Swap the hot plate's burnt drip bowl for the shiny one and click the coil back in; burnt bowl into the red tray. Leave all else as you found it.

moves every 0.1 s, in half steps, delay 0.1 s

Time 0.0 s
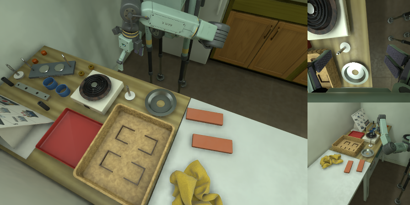C561 R467639384484599497554512583120e559615395

hold
E510502
E534506
E568512
E601517
E624521
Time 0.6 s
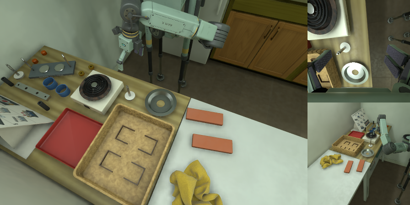C561 R467639384484599497554512583120e559615395

E631522
E621521
E594516
E557510
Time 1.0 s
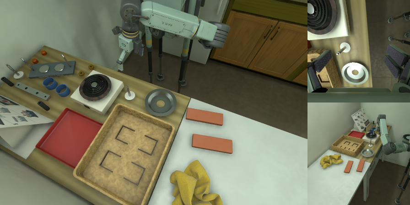C561 R467639384484599497554512583120e559615395

hold
hold
hold
hold
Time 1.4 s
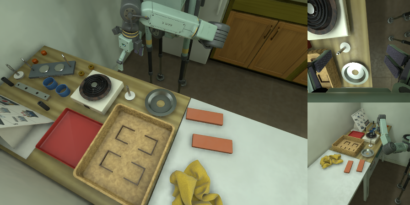C561 R467639384484599497554512583120e559615395

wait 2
B499500500
B490497500
B476493500
B460488500
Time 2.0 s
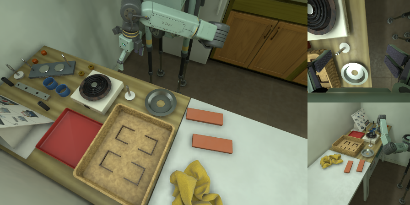C561 R467639386484599497554511583120e559615396

B450485500
B445483500
B449484500
B456487500
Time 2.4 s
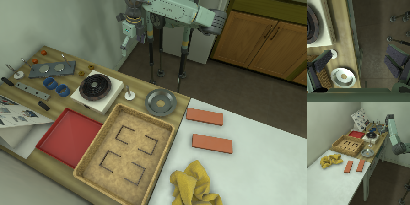C561 R469638411484599497554512583120e561615421

B468491500
B484495500
hold
hold
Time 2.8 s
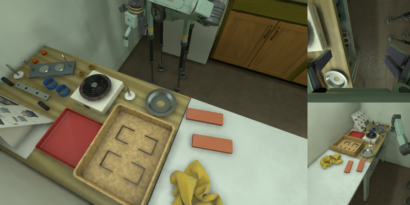C561 R469639420484599496554512583120e562615430

hold
hold
hold
hold
R484502488494496500460
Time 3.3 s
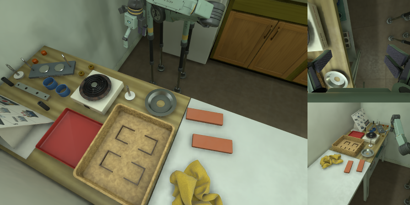C561 R469639419484599497554512583120e561615430

R465504477488490502460
R447506465482484502460
R437506457478478502460
R431506452474476505460e445480473
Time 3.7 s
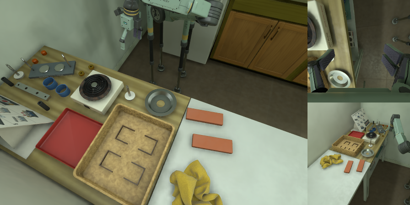C561 R461640414484598486547520586102e555609428

R427508450472476505460e437494463
R425508448472476505460e429504458
R425506448472476505460e423498462
R425506448472476505460e419506462
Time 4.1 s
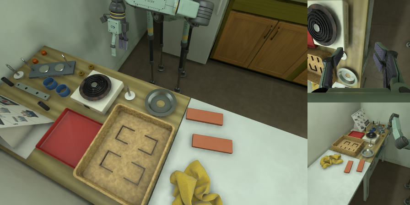C561 R446641403485593466531537587066e540608420

R427508450472476505460e419500470
R427508452472478505466e422490480
R433504455474480505500e426494484
R445504463478482504500e434512481
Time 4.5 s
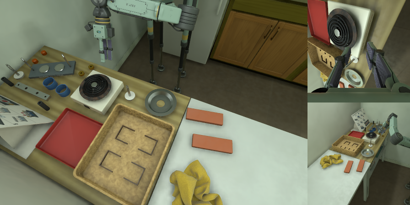C561 R433643394489586450518552584034e528608416

R461506473484486502500e450514485
R480502484490492502500
hold
hold
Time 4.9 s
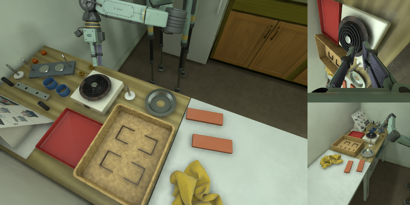C561 R424643388494579439509561579018e517609413

hold
hold
hold
R498516492494500500500
R496530486486500500500
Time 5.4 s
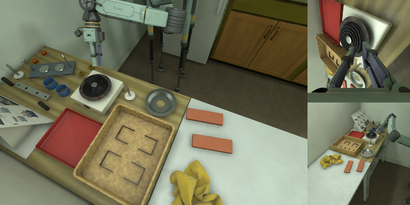C561 R424643388493578438508562578018e517609413

R496536482482500502500
R496530484482500502500
R498526488486500502500
R498522492488502500500
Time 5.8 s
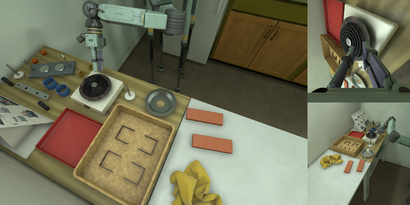C561 R424650385493570429507571570018e517611412

R498520492488502500500
R500516494490500502500
R500510496494500502500
hold
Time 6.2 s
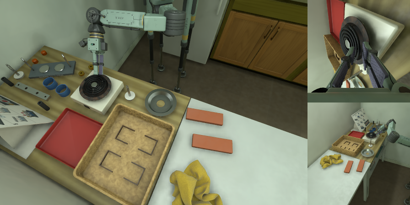C561 R423654384491565425507576565018e517611412

R500500500
hold
R500500500
R500502494498500500500
R500504488496500500500
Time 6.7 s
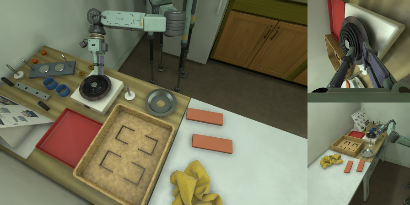C561 R423654383491564424507577564018e517612412

R498504486494500500500
R498504490492500500500
R500506494486500500500
R502506500482500502500e494514494
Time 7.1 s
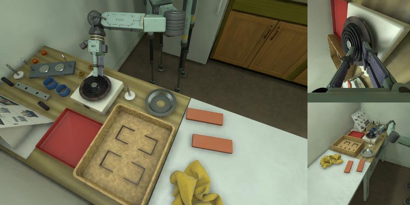C561 R423654381491560421507580560018e517611412

R500508502478500502500e492532486
R500508502474500503500e488526488
R500508502476500503500
R500508502484500502500
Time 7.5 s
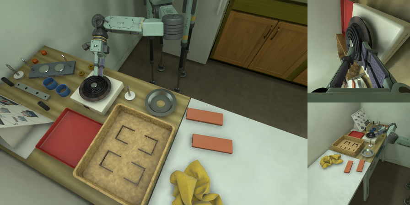C561 R423655382490546412505589546018e515615410

R500506500492500500500
hold
hold
R500504498500500500482
hold
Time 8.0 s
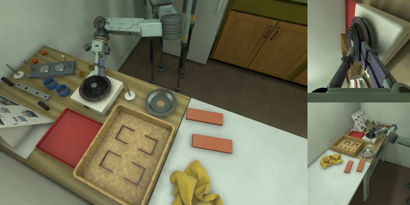C561 R423655382490541409505591540017e514615410

hold
R500502498
hold
hold
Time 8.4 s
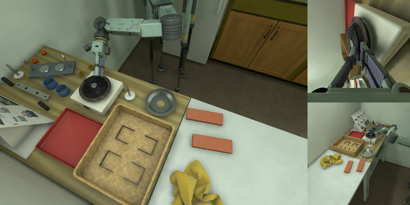C561 R423656382489541409505591540008e514615410

hold
hold
hold
R500502500492500500500
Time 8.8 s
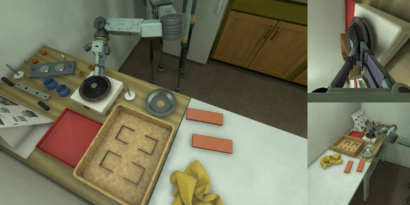C561 R423656382490541409505591541007e514615410

R500504500484498502500
R500506502476498503500
R500506502472500503500
R500504502470500503500
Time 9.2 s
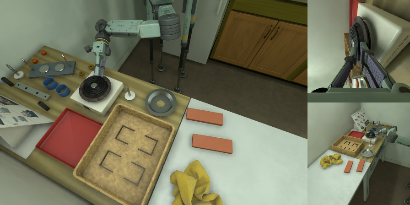C561 R423656382490531405503595531006e512615410

R500502502470500503500
R500500500474500503500
R500500500480500502500
hold
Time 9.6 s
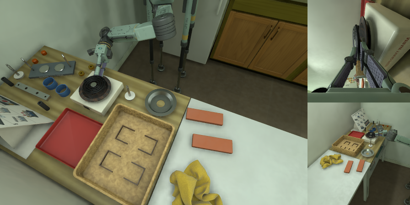C561 R423657383489509401501600509006e505614410

R500500500496500500500
R500498500
hold
hold
hold
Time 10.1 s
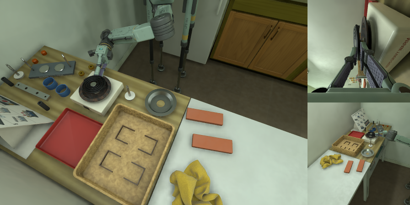C561 R423656383489506401501600506006e505614410

R500500500498500500510
R500500500498500500508
R500500500500500500500
hold
R500502498
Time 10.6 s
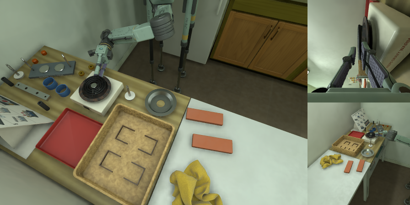C561 R423656383489505401500600505014e504614410

R500496496
R500494488
R498494480
R498498480
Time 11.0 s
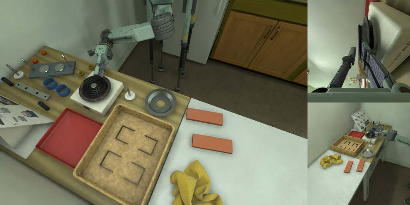C561 R423655381489505401501600505014e506614410

hold
hold
hold
R500498500500500500485
hold
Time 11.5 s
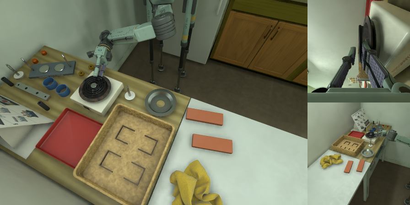C561 R423655379489505401501600505014e506614410

hold
hold
hold
hold
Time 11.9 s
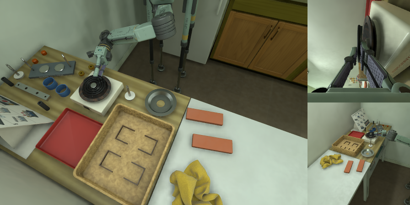C561 R423655379489506401501600506007e506614410

hold
hold
R500492500
R500478500
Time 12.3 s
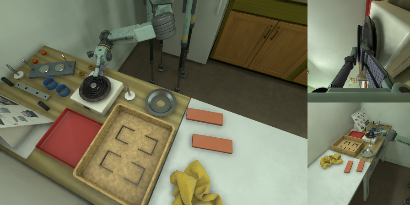C561 R423655379489506401501600506006e506613410

R500476500
R500486500
R500496500
R500498500498500500500
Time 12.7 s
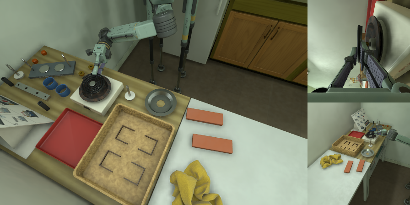C561 R423651379489506401501600506006e507612411

hold
R506492500500500500500
R516478496506500500500
R536468487514498498500
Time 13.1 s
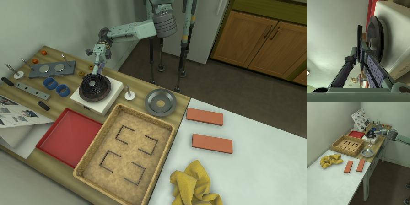C561 R424650379489506401501600506006e510610412

R562468479524496497500e590482518
R581470472532496497500e614512515
R593468470536494495500e626522519
R597466468536494495500e617514529
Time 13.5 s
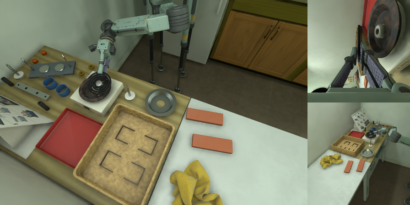C561 R434645375491522403502598522006e525609414

R593466468536494495500e599524528
R597468466538494495500e587540522
R599470466536494495500e575534526
R601472466530494495500e565516533
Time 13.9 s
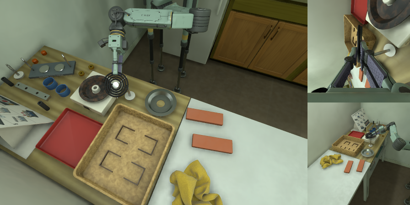C561 R455638369496548413504587548006e547615420

R605474466528492495500
R607480464522492496500
R607486464516494496500
R605490464510494496500
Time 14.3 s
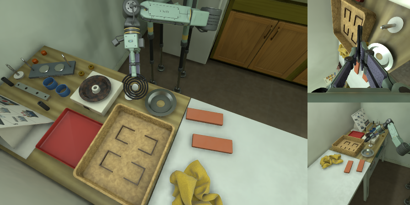C561 R476633361502565424504575565006e560618427

R609494464506494496500e549504545
R609496464504494496500
R609498464500494496500
R607498462500492496500
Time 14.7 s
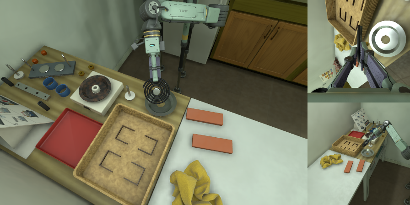C561 R501631353507570429504571570006e573621438

R607500462500494496500
R609500464498494496500
R607504464496494496500
R607510464496494494500
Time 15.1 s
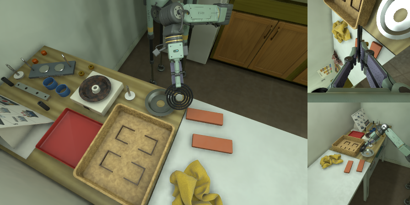C561 R521631346511570429502571570006e578623443

R605516464494494494500
R603522464490494492500e525534525
R605530464488494492500e525540525
R601538466486494490500e525546527
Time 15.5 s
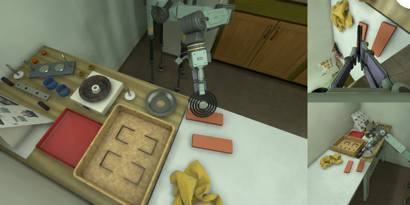C561 R545635337517565426503575567006e585631451

R601544466484494490500
R597548468482494490500
R595548468482494490500
R595550468480494488500
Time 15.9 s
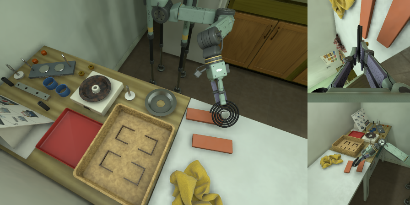C561 R564643331524557421505580559006e588639455

R597552466480494488500
R591552468480494488500
R581548470482494490500
R562550479486496492500
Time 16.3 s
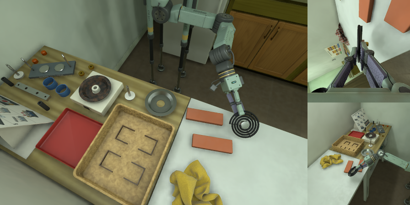C561 R584654324531544416509587548006e590650459

R532554487
R510548496
R500534500
R500520500
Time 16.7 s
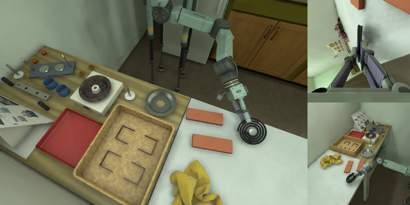C561 R593665321534537414511589543006e590660461

R498508500
hold
hold
R500506500502500502517
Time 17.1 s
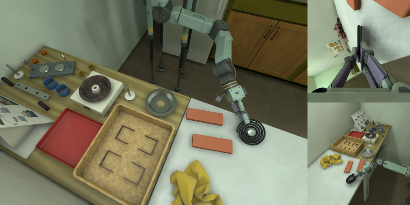C561 R592666321534536413512590542006e590661461

hold
hold
hold
hold
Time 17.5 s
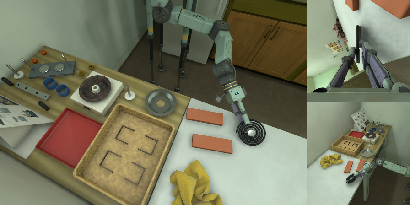C561 R592667321534537414511590543024e590661461

hold
R496496506
R492490520
R489486528
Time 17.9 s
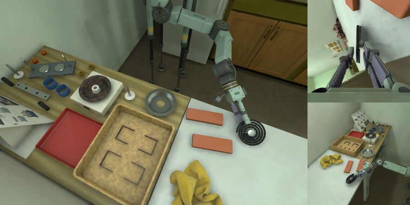C561 R592667321534537414511590543024e590661461

R489486530
R488490522
R494496512
R498500502
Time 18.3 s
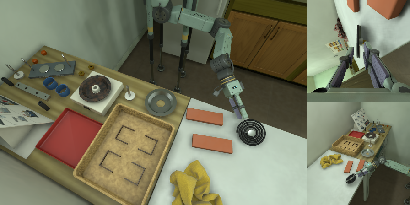C561 R590664327534537414511590543024e592660466

hold
hold
hold
hold
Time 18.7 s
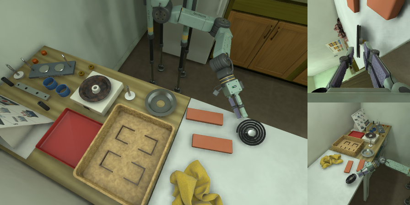C561 R590664327534537414511590543024e592660466

R480492506508504500500
R458480513516510502500
R434468519522516504500
R425464524528518503500
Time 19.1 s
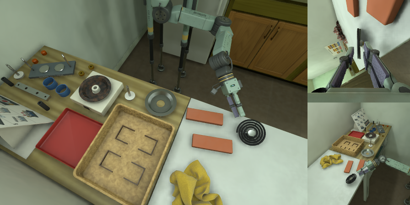C561 R586662329531542415512587547024e592656466

R413460526532520503500
R411456528534522503500
R409458530532522505500
R407460530532522505500
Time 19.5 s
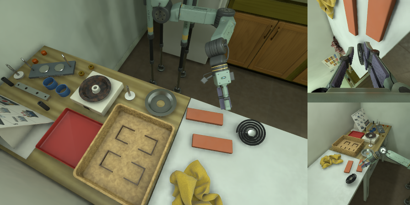C561 R567653335517562423519574564024e591638461

R403464530530522505500
R397466532528524503500e475460463
R395472532522526504500
R393478532518526504500
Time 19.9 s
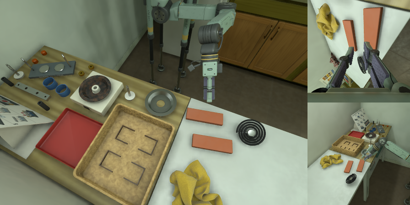C561 R546646342504576436528561574024e586629454

R393486532512526502500
R389492535508526502500
R391498534504526502500
R393500532502526504500
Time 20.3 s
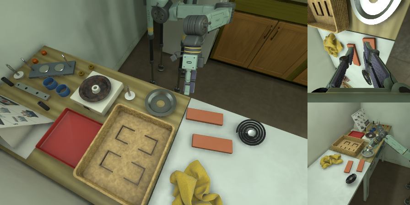C561 R524643349491581442541556572024e582626449

R393500532500524504500
R395500532500524504500
R391502534502526502500
R391506534504526502500
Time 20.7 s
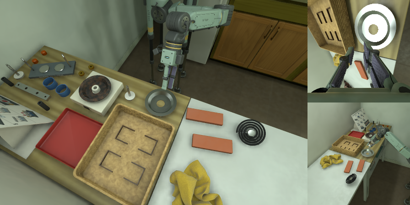C561 R502643355480581445552556564024e578626442

R393508534506526504500
R393510534506526504500
R395512532506526504500
R395514534508524504500
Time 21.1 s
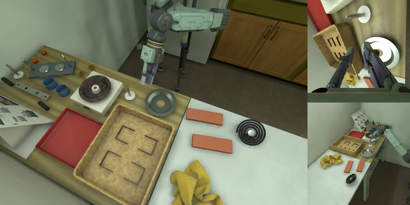C561 R479645363469583453562555556024e570625433

R395516534510524504500
R397516534510524504500
R399518532510524504500
R403518532510524502500
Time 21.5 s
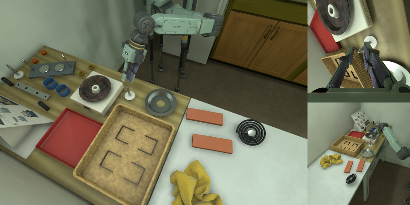C561 R457648370460585465570553548024e559626423

R421514526508520502500
R442510519506514502500
R470504511504508502500
hold
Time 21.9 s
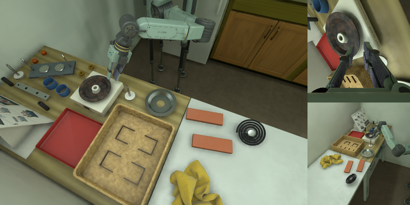C561 R442651375456586475575551541024e551627418

R498500500
hold
R498504500
R494514496
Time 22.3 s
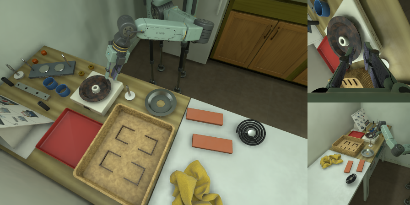C561 R442651375455586475575551541024e550627418

R486524492
R482530490e488520488
R484530492
R486528492
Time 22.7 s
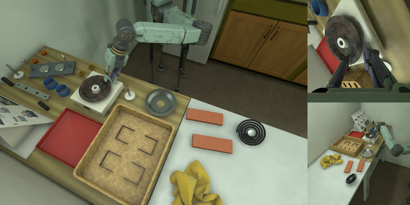C561 R439655374455586475575551541024e549629416

R488524494
R492514496
hold
hold
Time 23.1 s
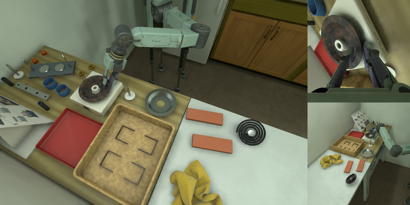C561 R437660372455586475575551541023e547631415

R500506500500500500477
hold
hold
hold
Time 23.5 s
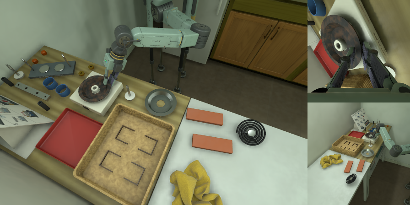C561 R437660372455586475575551541015e547632415

hold
hold
hold
hold
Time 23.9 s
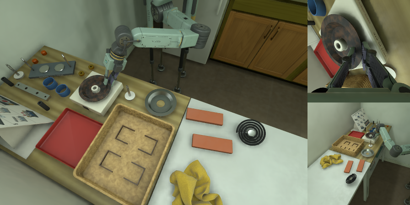C561 R437660372454585475575552541014e548632415

hold
hold
R498490500
R496482500500500500500
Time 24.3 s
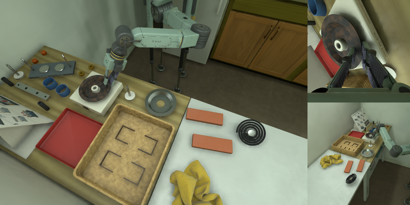C561 R437660372454585475575552541013e548632415

R496484500
hold
hold
hold
hold
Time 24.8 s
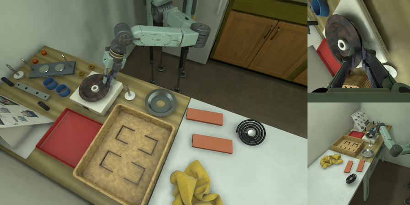C561 R436657372454585475575553541012e547631415

hold
R500500498
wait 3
R498500498496500506500
R498500498492500514500
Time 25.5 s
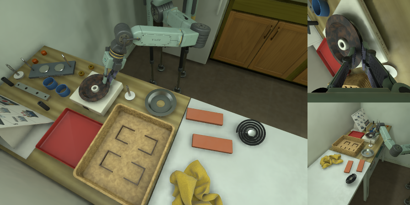C561 R436657372452584474574554540012e548631415

R498498498488500522500
R496496498487500528500
R496496496483500530500
R496494498483500530500
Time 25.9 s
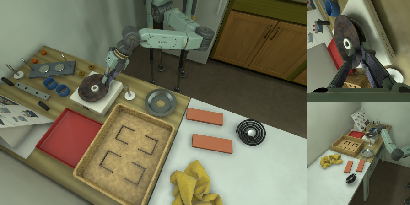C561 R435656372437570465561572533010e556641418

R494484498487500526500
R490472496488500522500
R480446488494500512500
R472426481
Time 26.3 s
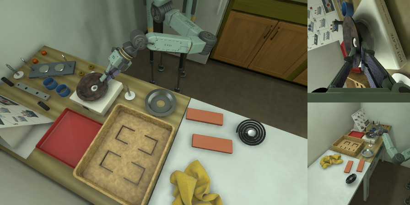C561 R433650370427556460549583527008e559647420

R461432461500492500500
R457454437500484500500
R454480415500476500500
R456496403500472500500
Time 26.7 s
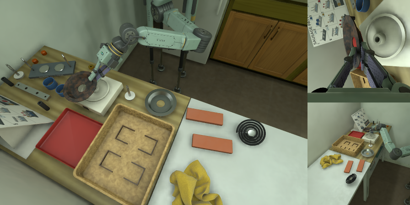C561 R425640359432557454547582533008e547637414

R456502397500468498500
R456504395500468498500
R458508399500468500500
R460516401500468500500
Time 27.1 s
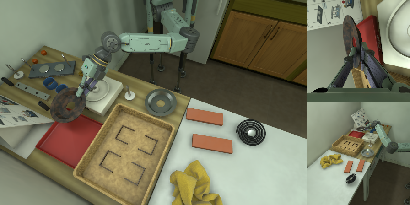C561 R415641337444559441540581543008e529631408

R462530409500468498500
R464540417498470498500
R475542435498476498500
R483536454498482500500
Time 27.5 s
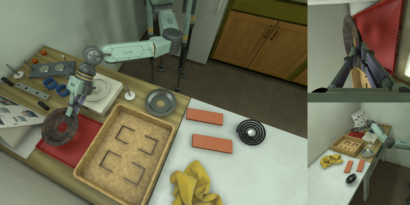C561 R408647322456560433532580550008e515630406

R493522476500490500500
R498510492
hold
R500502500498500500500
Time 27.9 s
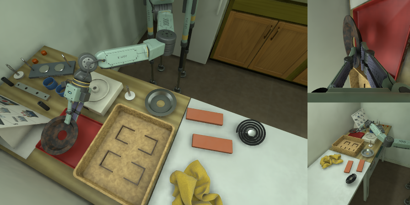C561 R407650318461560430529580552008e508632405

hold
hold
R500518502502500498500
R500538502506500498500
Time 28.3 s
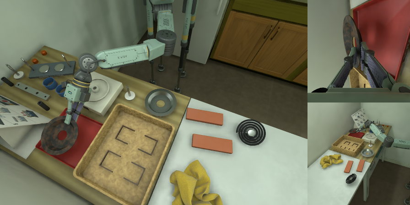C561 R407652318461560430530580552008e508632405

R500550502506500498500
R502546502506500498500
R502538502
R500534500
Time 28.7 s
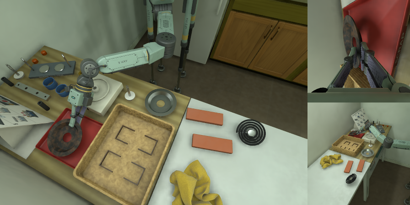C561 R407660318462563432531578555008e508635405

R500532500
R500528500
R500516500
hold
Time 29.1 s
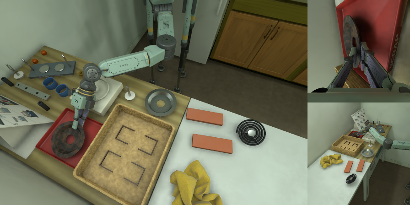C561 R407666318462563433531577555008e508638404

hold
R500500500500500500513
hold
hold
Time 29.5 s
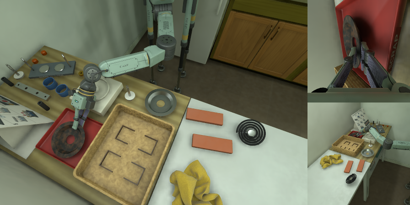C561 R407667318462563432531578555010e508639404

hold
hold
hold
R500500500502500498500
R502504502508500496500
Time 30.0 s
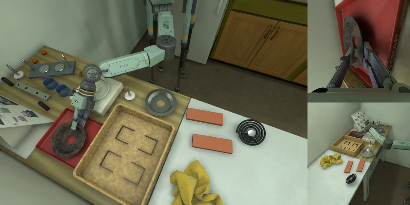C561 R407667318462563432531578555021e508639404

R502508506514500492500
R504510508518500490500
R504512508522500488500
R504512508524500487500
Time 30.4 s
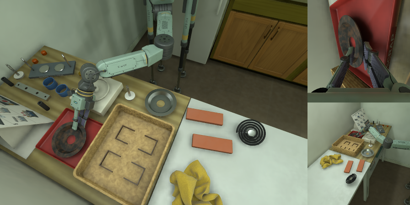C561 R408668319466572439535570563021e503637405

R504510510522500488500
R506496514518500490500
R510480518514500492500
R512466520
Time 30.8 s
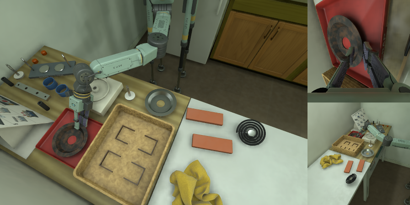C561 R409669321472582450540557572021e497634405

R510464520
R506478512
R502492504
R502500500
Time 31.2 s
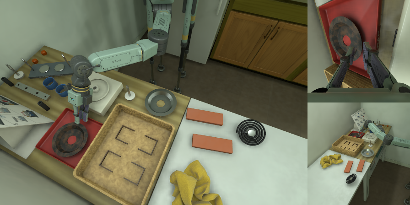C561 R410663325473584452541555573021e499631406

hold
R504498500500498500503
R512484508502496500500
R528466515502492500500
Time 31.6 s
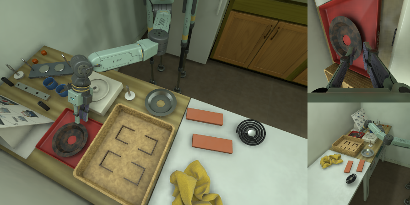C561 R411663325473584452540555573022e500631406

R547444527500486500500e540476501
R561436533500480500500e552468505
R571436540502478500500
R579442544502478498500
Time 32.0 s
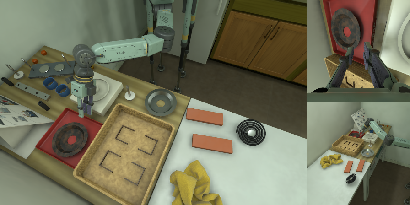C561 R421652331479584450532555577024e511624407

R585456548502478498500
R589466550502478500500
R593478552504478500500
R593488552504478500500
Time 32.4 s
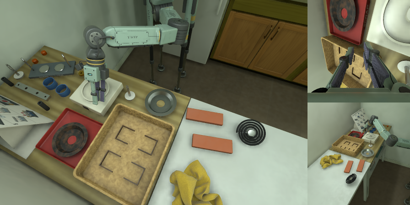C561 R437643339486584447521554581024e523619410

R597496554502478498500
R597500554502478498500
R593506554504480500500e575500532
R593512552504478500500e575508534
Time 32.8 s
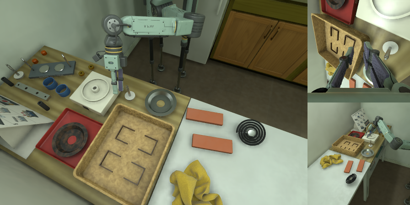C561 R459642352495584446507554584024e544617418

R595522552504478500500e573512536
R593532552504476500500
R585544548502478500500
R581556546502478498500
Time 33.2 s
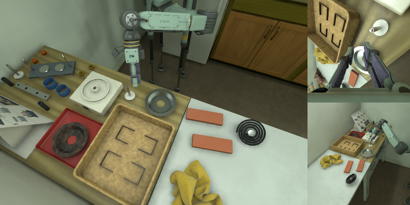C561 R478647362503585447493553585024e559620426

R571562540504478498500
R563566537504480500500
R551560529502484500500
R536544521502488500500
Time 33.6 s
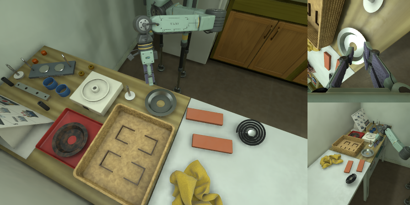C561 R492660371511585449482552583024e570625433

R518524512
R506508504
hold
hold
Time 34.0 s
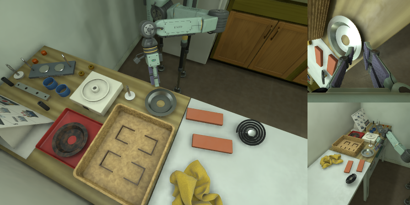C561 R496664373513586450478551583024e571626434

R500514490
R502528482
R502534480
R502528484
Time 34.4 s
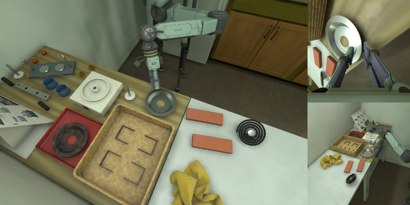C561 R496668370513586451478551583024e571627434

R504528486
R504524486
R504516490
hold
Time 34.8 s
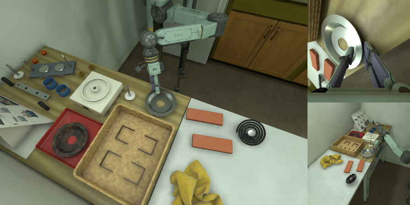C561 R496673367513586450478551583024e571630433

hold
R500504498500498500476
hold
hold
hold
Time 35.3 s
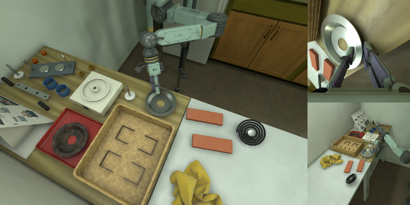C561 R496673367513586451478551583019e571630433

hold
hold
hold
hold
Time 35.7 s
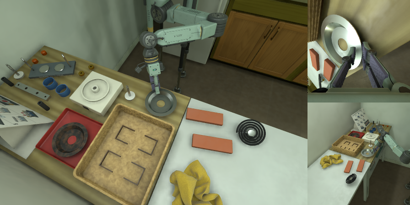C561 R496673367513586450478552583015e571630433

hold
R500502502502500500500
hold
hold
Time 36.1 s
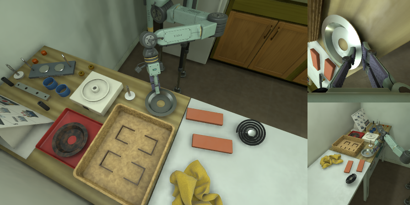C561 R496673367514585449479553582014e571630433

hold
R500492496496500500500e502504500
R502482492486500496500
R504470488476500495500
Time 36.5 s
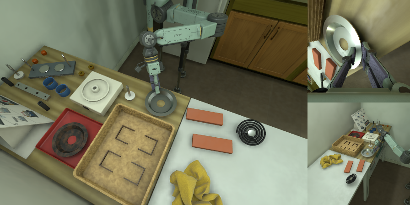C561 R496672367514584447479555581014e571630433

R506458484470500493500
R506444484476500495500
R502432486482500494500
R494416492492504498500
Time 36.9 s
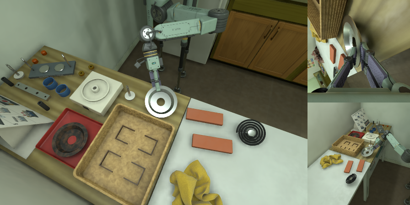C561 R497660363518570431482571568008e571624435

R482402500496510500500
R464400507496520502500
R442408511494530500500
R426426514492536500500
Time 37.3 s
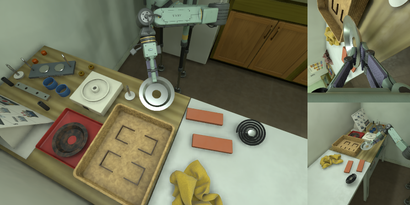C561 R492643364511569428489572568008e570618436

R416442516490538502500e484500484
R406462518492540502500
R398482520492538502500
R390492520492538502500
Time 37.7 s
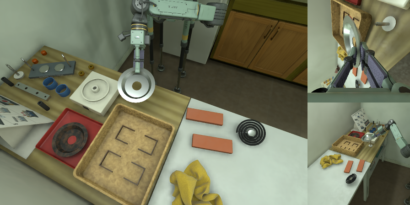C561 R471632368488564424508577564008e564617431

R390498522492538502500
R390504522492538502500
R392510522492538502500
R396516522492538502500
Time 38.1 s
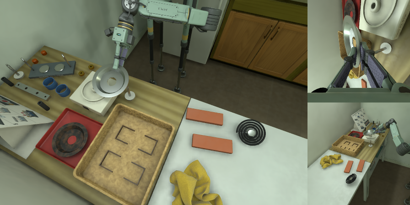C561 R448632373467560427524580555008e556618424

R404520520494534502500
R420524518494530502500
R442520513496522502500
R472512507498512502500
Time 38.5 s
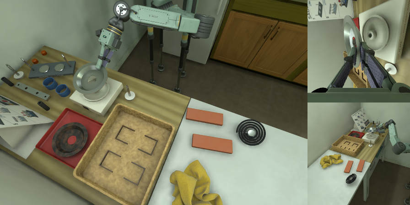C561 R433636376453557433533582546008e550621419

hold
hold
hold
hold
R500522498502500498500
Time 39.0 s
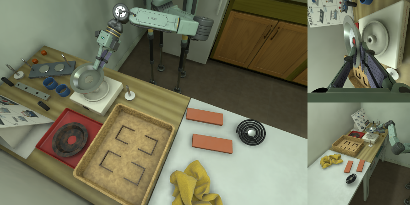C561 R430637377450556434534583545008e549623418

R500544498504500498500
R500556498504500498500
R502552498504498496500
R502546500
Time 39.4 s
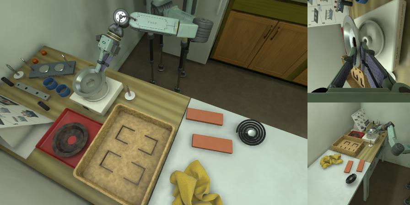C561 R430646376451559436536581547008e549627417

R500538500e500522494
R500534500
R500532500
R500518502
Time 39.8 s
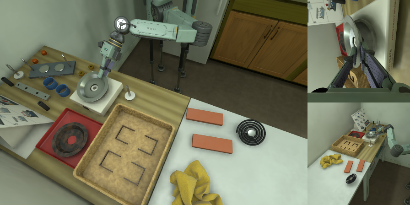C561 R430654376452560436536580548008e549631416

hold
hold
R500500498502500500513
hold
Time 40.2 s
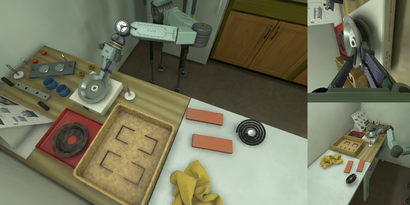C561 R430655377452560436536580547008e549631416

R500500500
hold
hold
R502504502506500496500
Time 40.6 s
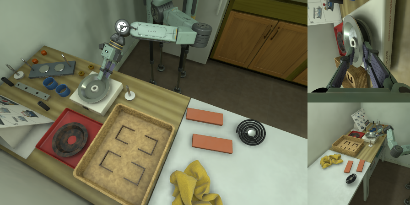C561 R430655376452560436536580548021e549631416

R504510506512500492500
R506512510516502488500
R508510514518502486500
R512496518516500488500
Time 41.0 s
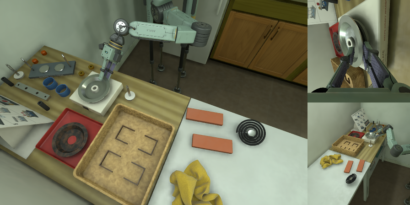C561 R431657378455567441540574553021e548630416

R516482522512500492500
R518472522
R516470520
R508480514
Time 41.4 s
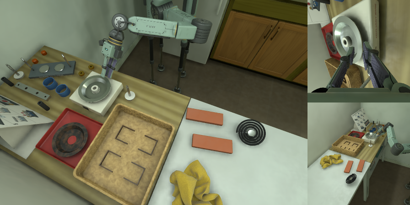C561 R434654382459574447545567559021e548626417

hold
hold
R500500498
hold
hold
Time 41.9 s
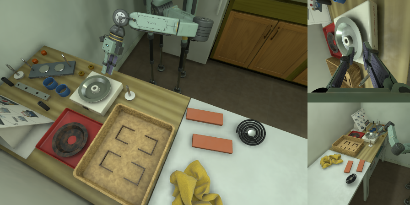C561 R435652383459574447545567559021e549624418

R524500491500496498503
R550500483502490496500
R577500474504486494500
R591500468504486492500
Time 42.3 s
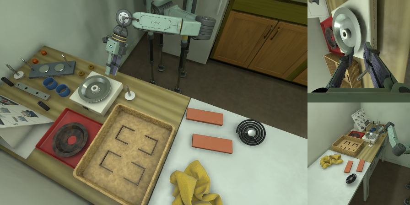C561 R445652380464576446543565562024e555624421

R601500464504484492500
R605498462504482492500
R607498462504482492500
R609500462504482492500
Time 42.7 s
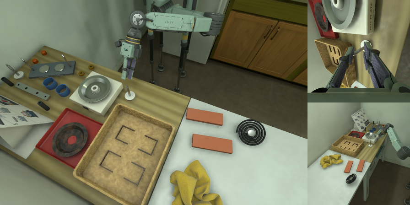C561 R466651372475579444539561569024e566625430

R607500464502482492500e543510539
R605500464502482492500
R605500462502482494500
R605500464500482494500
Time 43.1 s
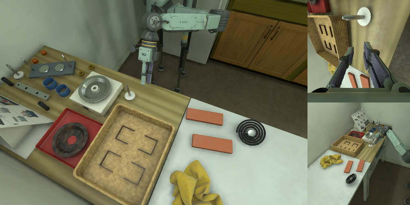C561 R488651365486581443533558574024e575627438

R605500464500482494500
R603500464500482494500
R603500462500482496500
R607500462500482496500
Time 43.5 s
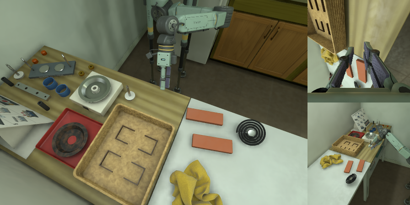C561 R507651358495581442526557578024e580627444

R607500464500482494500
R607500464498482494500
R607502464496482494500
R609504462494482494500
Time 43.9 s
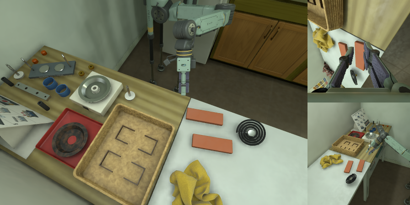C561 R529651350505581441518557580024e584628450

R605504462492482494500e512514518
R605506462490482492500e512518516
R603508464488482492500
R603508464486482492500
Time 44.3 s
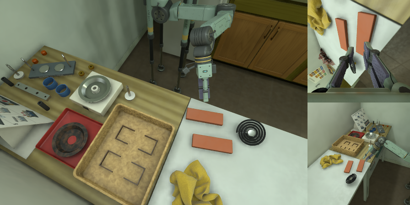C561 R552653342516577438510561579024e586631454

R607510464484482492500
R603512464484484490500
R599512464484484490500
R593512466484484490500
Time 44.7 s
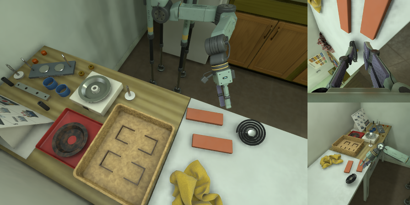C561 R576655334529568433504569572024e589635457

R577508472486486492500
R558506479488490494500
R528502487
R508502496
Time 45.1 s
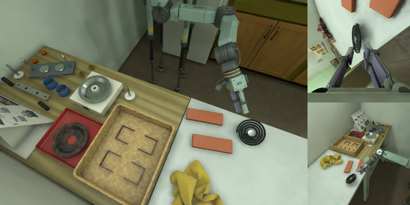C561 R589657329537562430502574567024e589638458

hold
hold
hold
R500506498492502498500
R502514494484504494500
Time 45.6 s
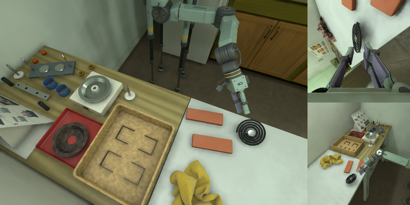C561 R589657329537561430502575566024e589638458

R506524494478506492500
R506524492474508493500
R506526492474508491500
R504524490476506493500
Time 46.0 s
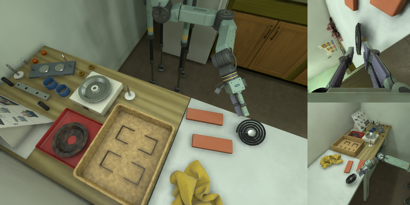C561 R590662327536545418510585551024e592649464

R506522484482506494500
R508518478488504496500
R511514472
R511514470
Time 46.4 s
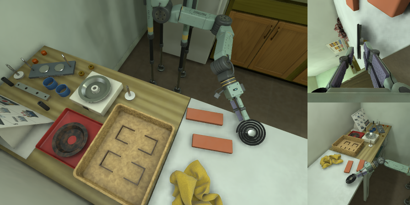C561 R592666323535536413514589542024e592656463

R510508480
hold
hold
hold
hold
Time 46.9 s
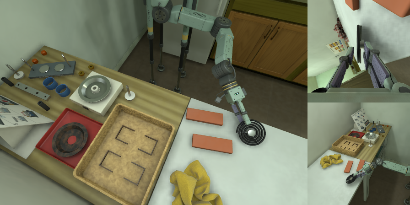C561 R593667321535536413514589542024e591656461

hold
R500500500500500500476
hold
hold
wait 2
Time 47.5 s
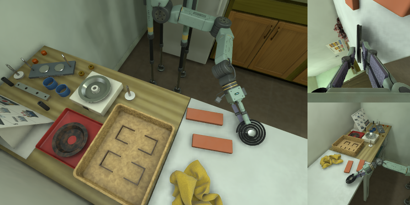C561 R593667321535536413514589542012e591656461

hold
hold
hold
hold
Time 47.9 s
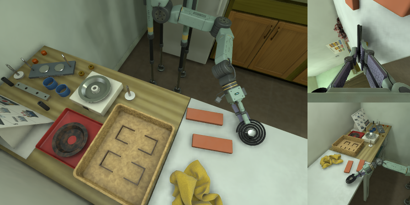C561 R593667321535536413514589542007e591656461

hold
hold
hold
R498476502
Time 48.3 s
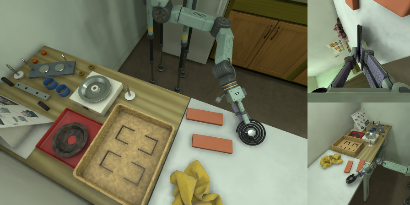C561 R593667321535536413514589542006e591656461

R490452504
R464440513500502502500
R434450521500504504500
R411456528500506506500
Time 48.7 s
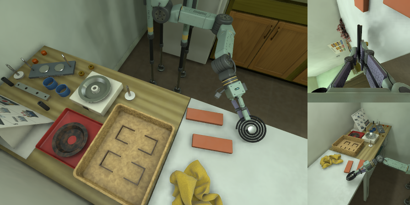C561 R586657323533537413513589543006e591650462

R403458532500508506500
R399458534500508506500
R395460534500508506500
R395464532502508506500
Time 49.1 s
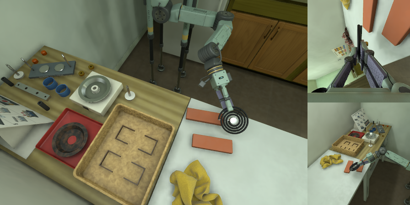C561 R568650329528538412512590543006e591647462

R395464534502508506500
R393466536500508506500
R391472534500506506500
R391480534500506506500
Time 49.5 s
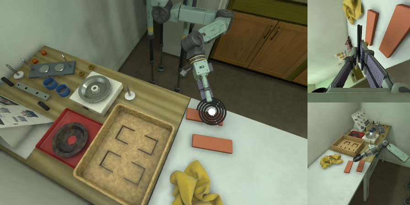C561 R546642337522540411510590543006e590642458

R391486534500508506500
R389490537498508506500
R389494537498508506500
R389498537500508506500
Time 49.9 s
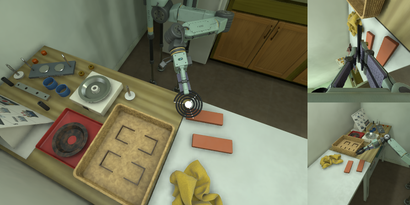C561 R523640344516541410508590542006e586639451

R389498537500506504500
R391498536500506504500
R391500536498508504500
R391502536498508506500
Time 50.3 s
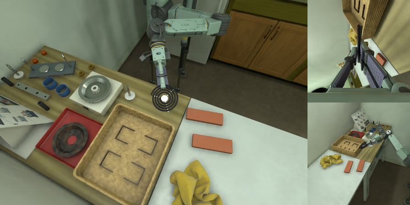C561 R500640352510541409507590542006e578635440

R391502536496508506500
R391506536494508504500
R391508536492506504500
R389510537488508504500e423472448
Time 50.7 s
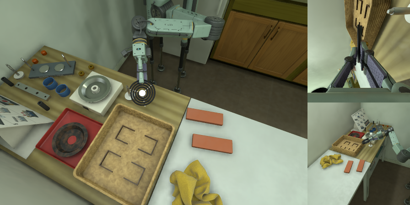C561 R478641360504538408507592539006e566631428

R391514536486508506500e419462456
R395516536482508506500e413448464
R395518536480508504500e403452464
R393518536478508504500e393474460
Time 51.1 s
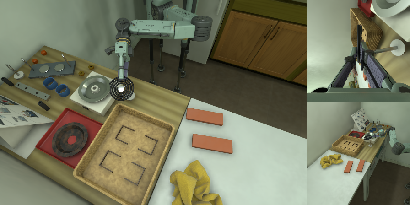C561 R455643367498528404504596528006e549624418

R391522536478508504500e383490461
R393522534478508504500e377478473
R401518534480508504500e382478485
R419514530484506504500
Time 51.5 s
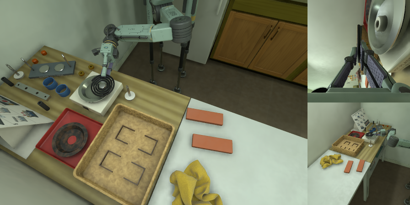C561 R430648375491510401502599510006e519617410

R442512521490504502500
R468506511494502502500
hold
hold
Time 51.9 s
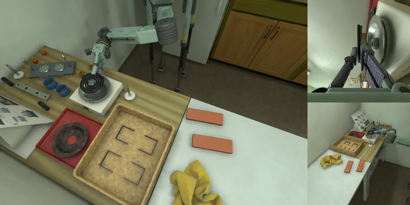C561 R422650378490505401500600505006e509619409

hold
hold
R500500500
R500506500
R498516498e494496500
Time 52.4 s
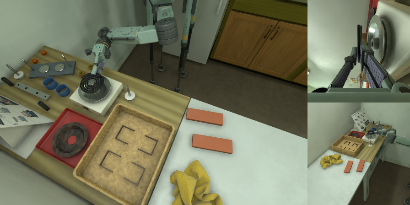C561 R422650378489505401500600505006e509619408

R498522498e490490502
R498518500e488486504
R500516502e488488504
R500514500e494498500
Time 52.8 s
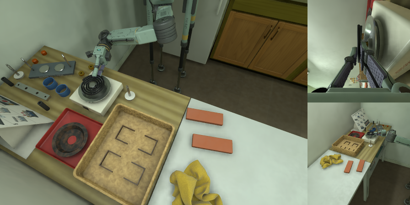C561 R422654378489505401500600505006e507617409

R502512500
hold
hold
R500500500
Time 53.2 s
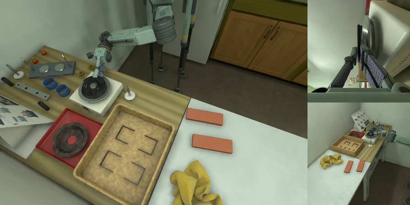C561 R422656378489505401500600505006e506618409

hold
R500500500500500500510
R500498500500500500508
R500496504504500498500
R500496512510500498500
R500498516514500498500
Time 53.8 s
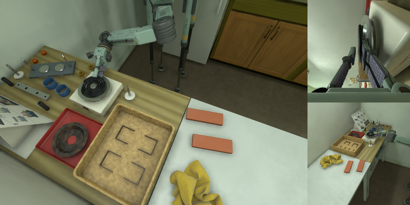C561 R422655378489506401501600506014e507617409

R500498516516500498500
R500496516520500498500
R500496516522500498500
R500490512524500499500
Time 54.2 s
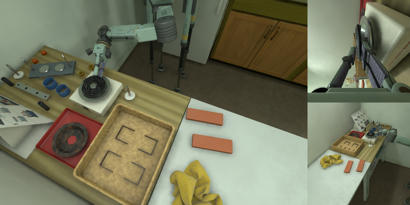C561 R422655382490520402503598519015e509617409

R500482504528500497500
R500476496532500497485
R500474492534500497500
R498480482534500495500
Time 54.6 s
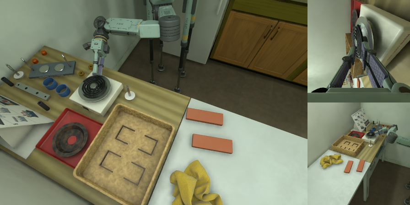C561 R422652383490537407504593536014e513616410

R495490468536500495500
R495500454538500497500
R495504450536500497500
R495504450536500497500
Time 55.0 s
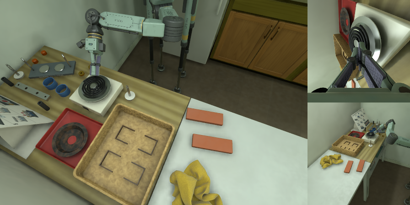C561 R422649375492562422507578562000e516618409

R493504454536502497500
R497504458530502497500
R497502466524500497500
R498502480514500498500
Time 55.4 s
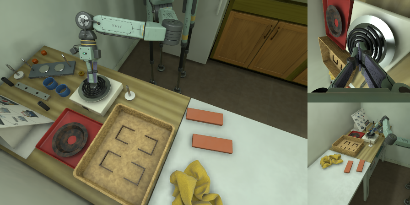C561 R421650366493579439509561579000e513621408

R498502490506500500500
hold
hold
hold
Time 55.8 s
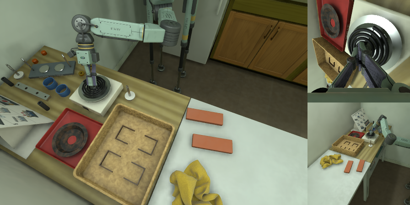C561 R420650364494582443509557581000e512621408

R502504500
R502510498
R502514498
R500516498
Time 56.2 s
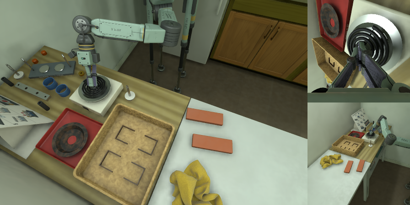C561 R421652364494582443509557581000e512621408

R500520498
R500524498
R500526496
hold
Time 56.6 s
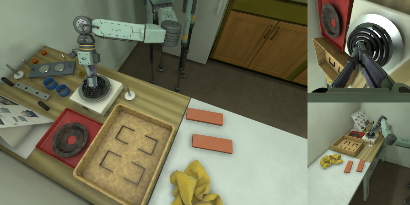C561 R421652364493581442509559580000e512622408

hold
R500504504502500498518
R502486516
R505478548494500500500
R510480576486500502500e516486506
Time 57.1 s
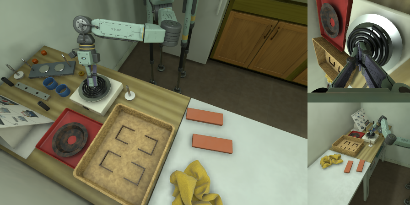C561 R421651366494581442509558581004e513620408

R510500574482500502500
R505516554484500502500
R503524528486500500500
R500526508490500500500
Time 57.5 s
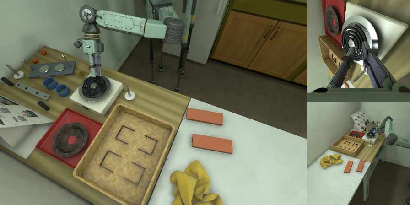C561 R422651380492573432508568573018e516619409

R500518494494500500500
R500504490
R500498494
hold
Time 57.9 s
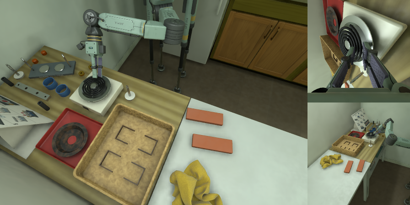C561 R422654379492571430508571570018e516620409

hold
R500490512502500500500
R501478524504500500540
R501458532506500500540
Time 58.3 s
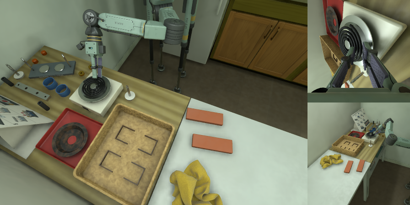C561 R422653379492571430508570570018e516619409

R503440532510500498540
R505428538512500498540
R505424544514500498540
R505424546514500498540e482468512
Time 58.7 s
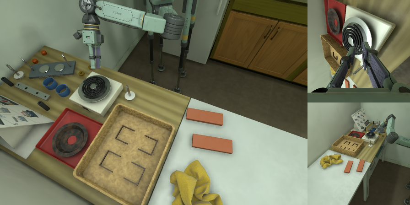C561 R423640388493576435509565575019e514612412

R505430546512498500538e480472510
R503444538510498500500
R503460526508500498500
R502480512
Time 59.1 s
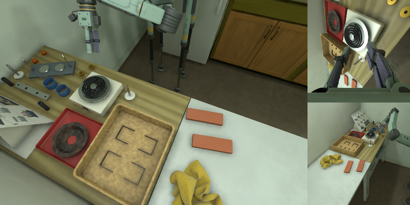C561 R424626396494581442509558581050e511606414

R500492504
hold
hold
hold
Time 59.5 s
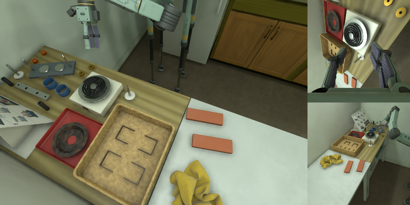C561 R424624397494582443509557581060e511606414

hold
hold
hold
hold
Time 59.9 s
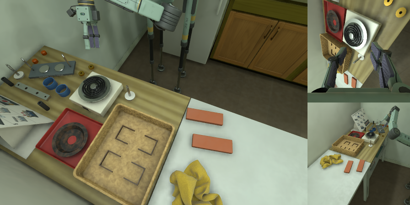C561 R424625397494582443509557581060e511606414

hold
hold
hold
hold
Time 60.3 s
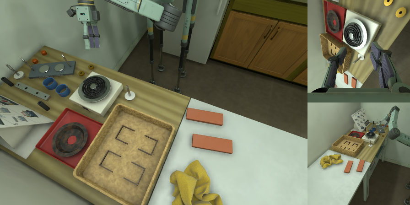C561 R424625397494582443509557581060e511606414

done
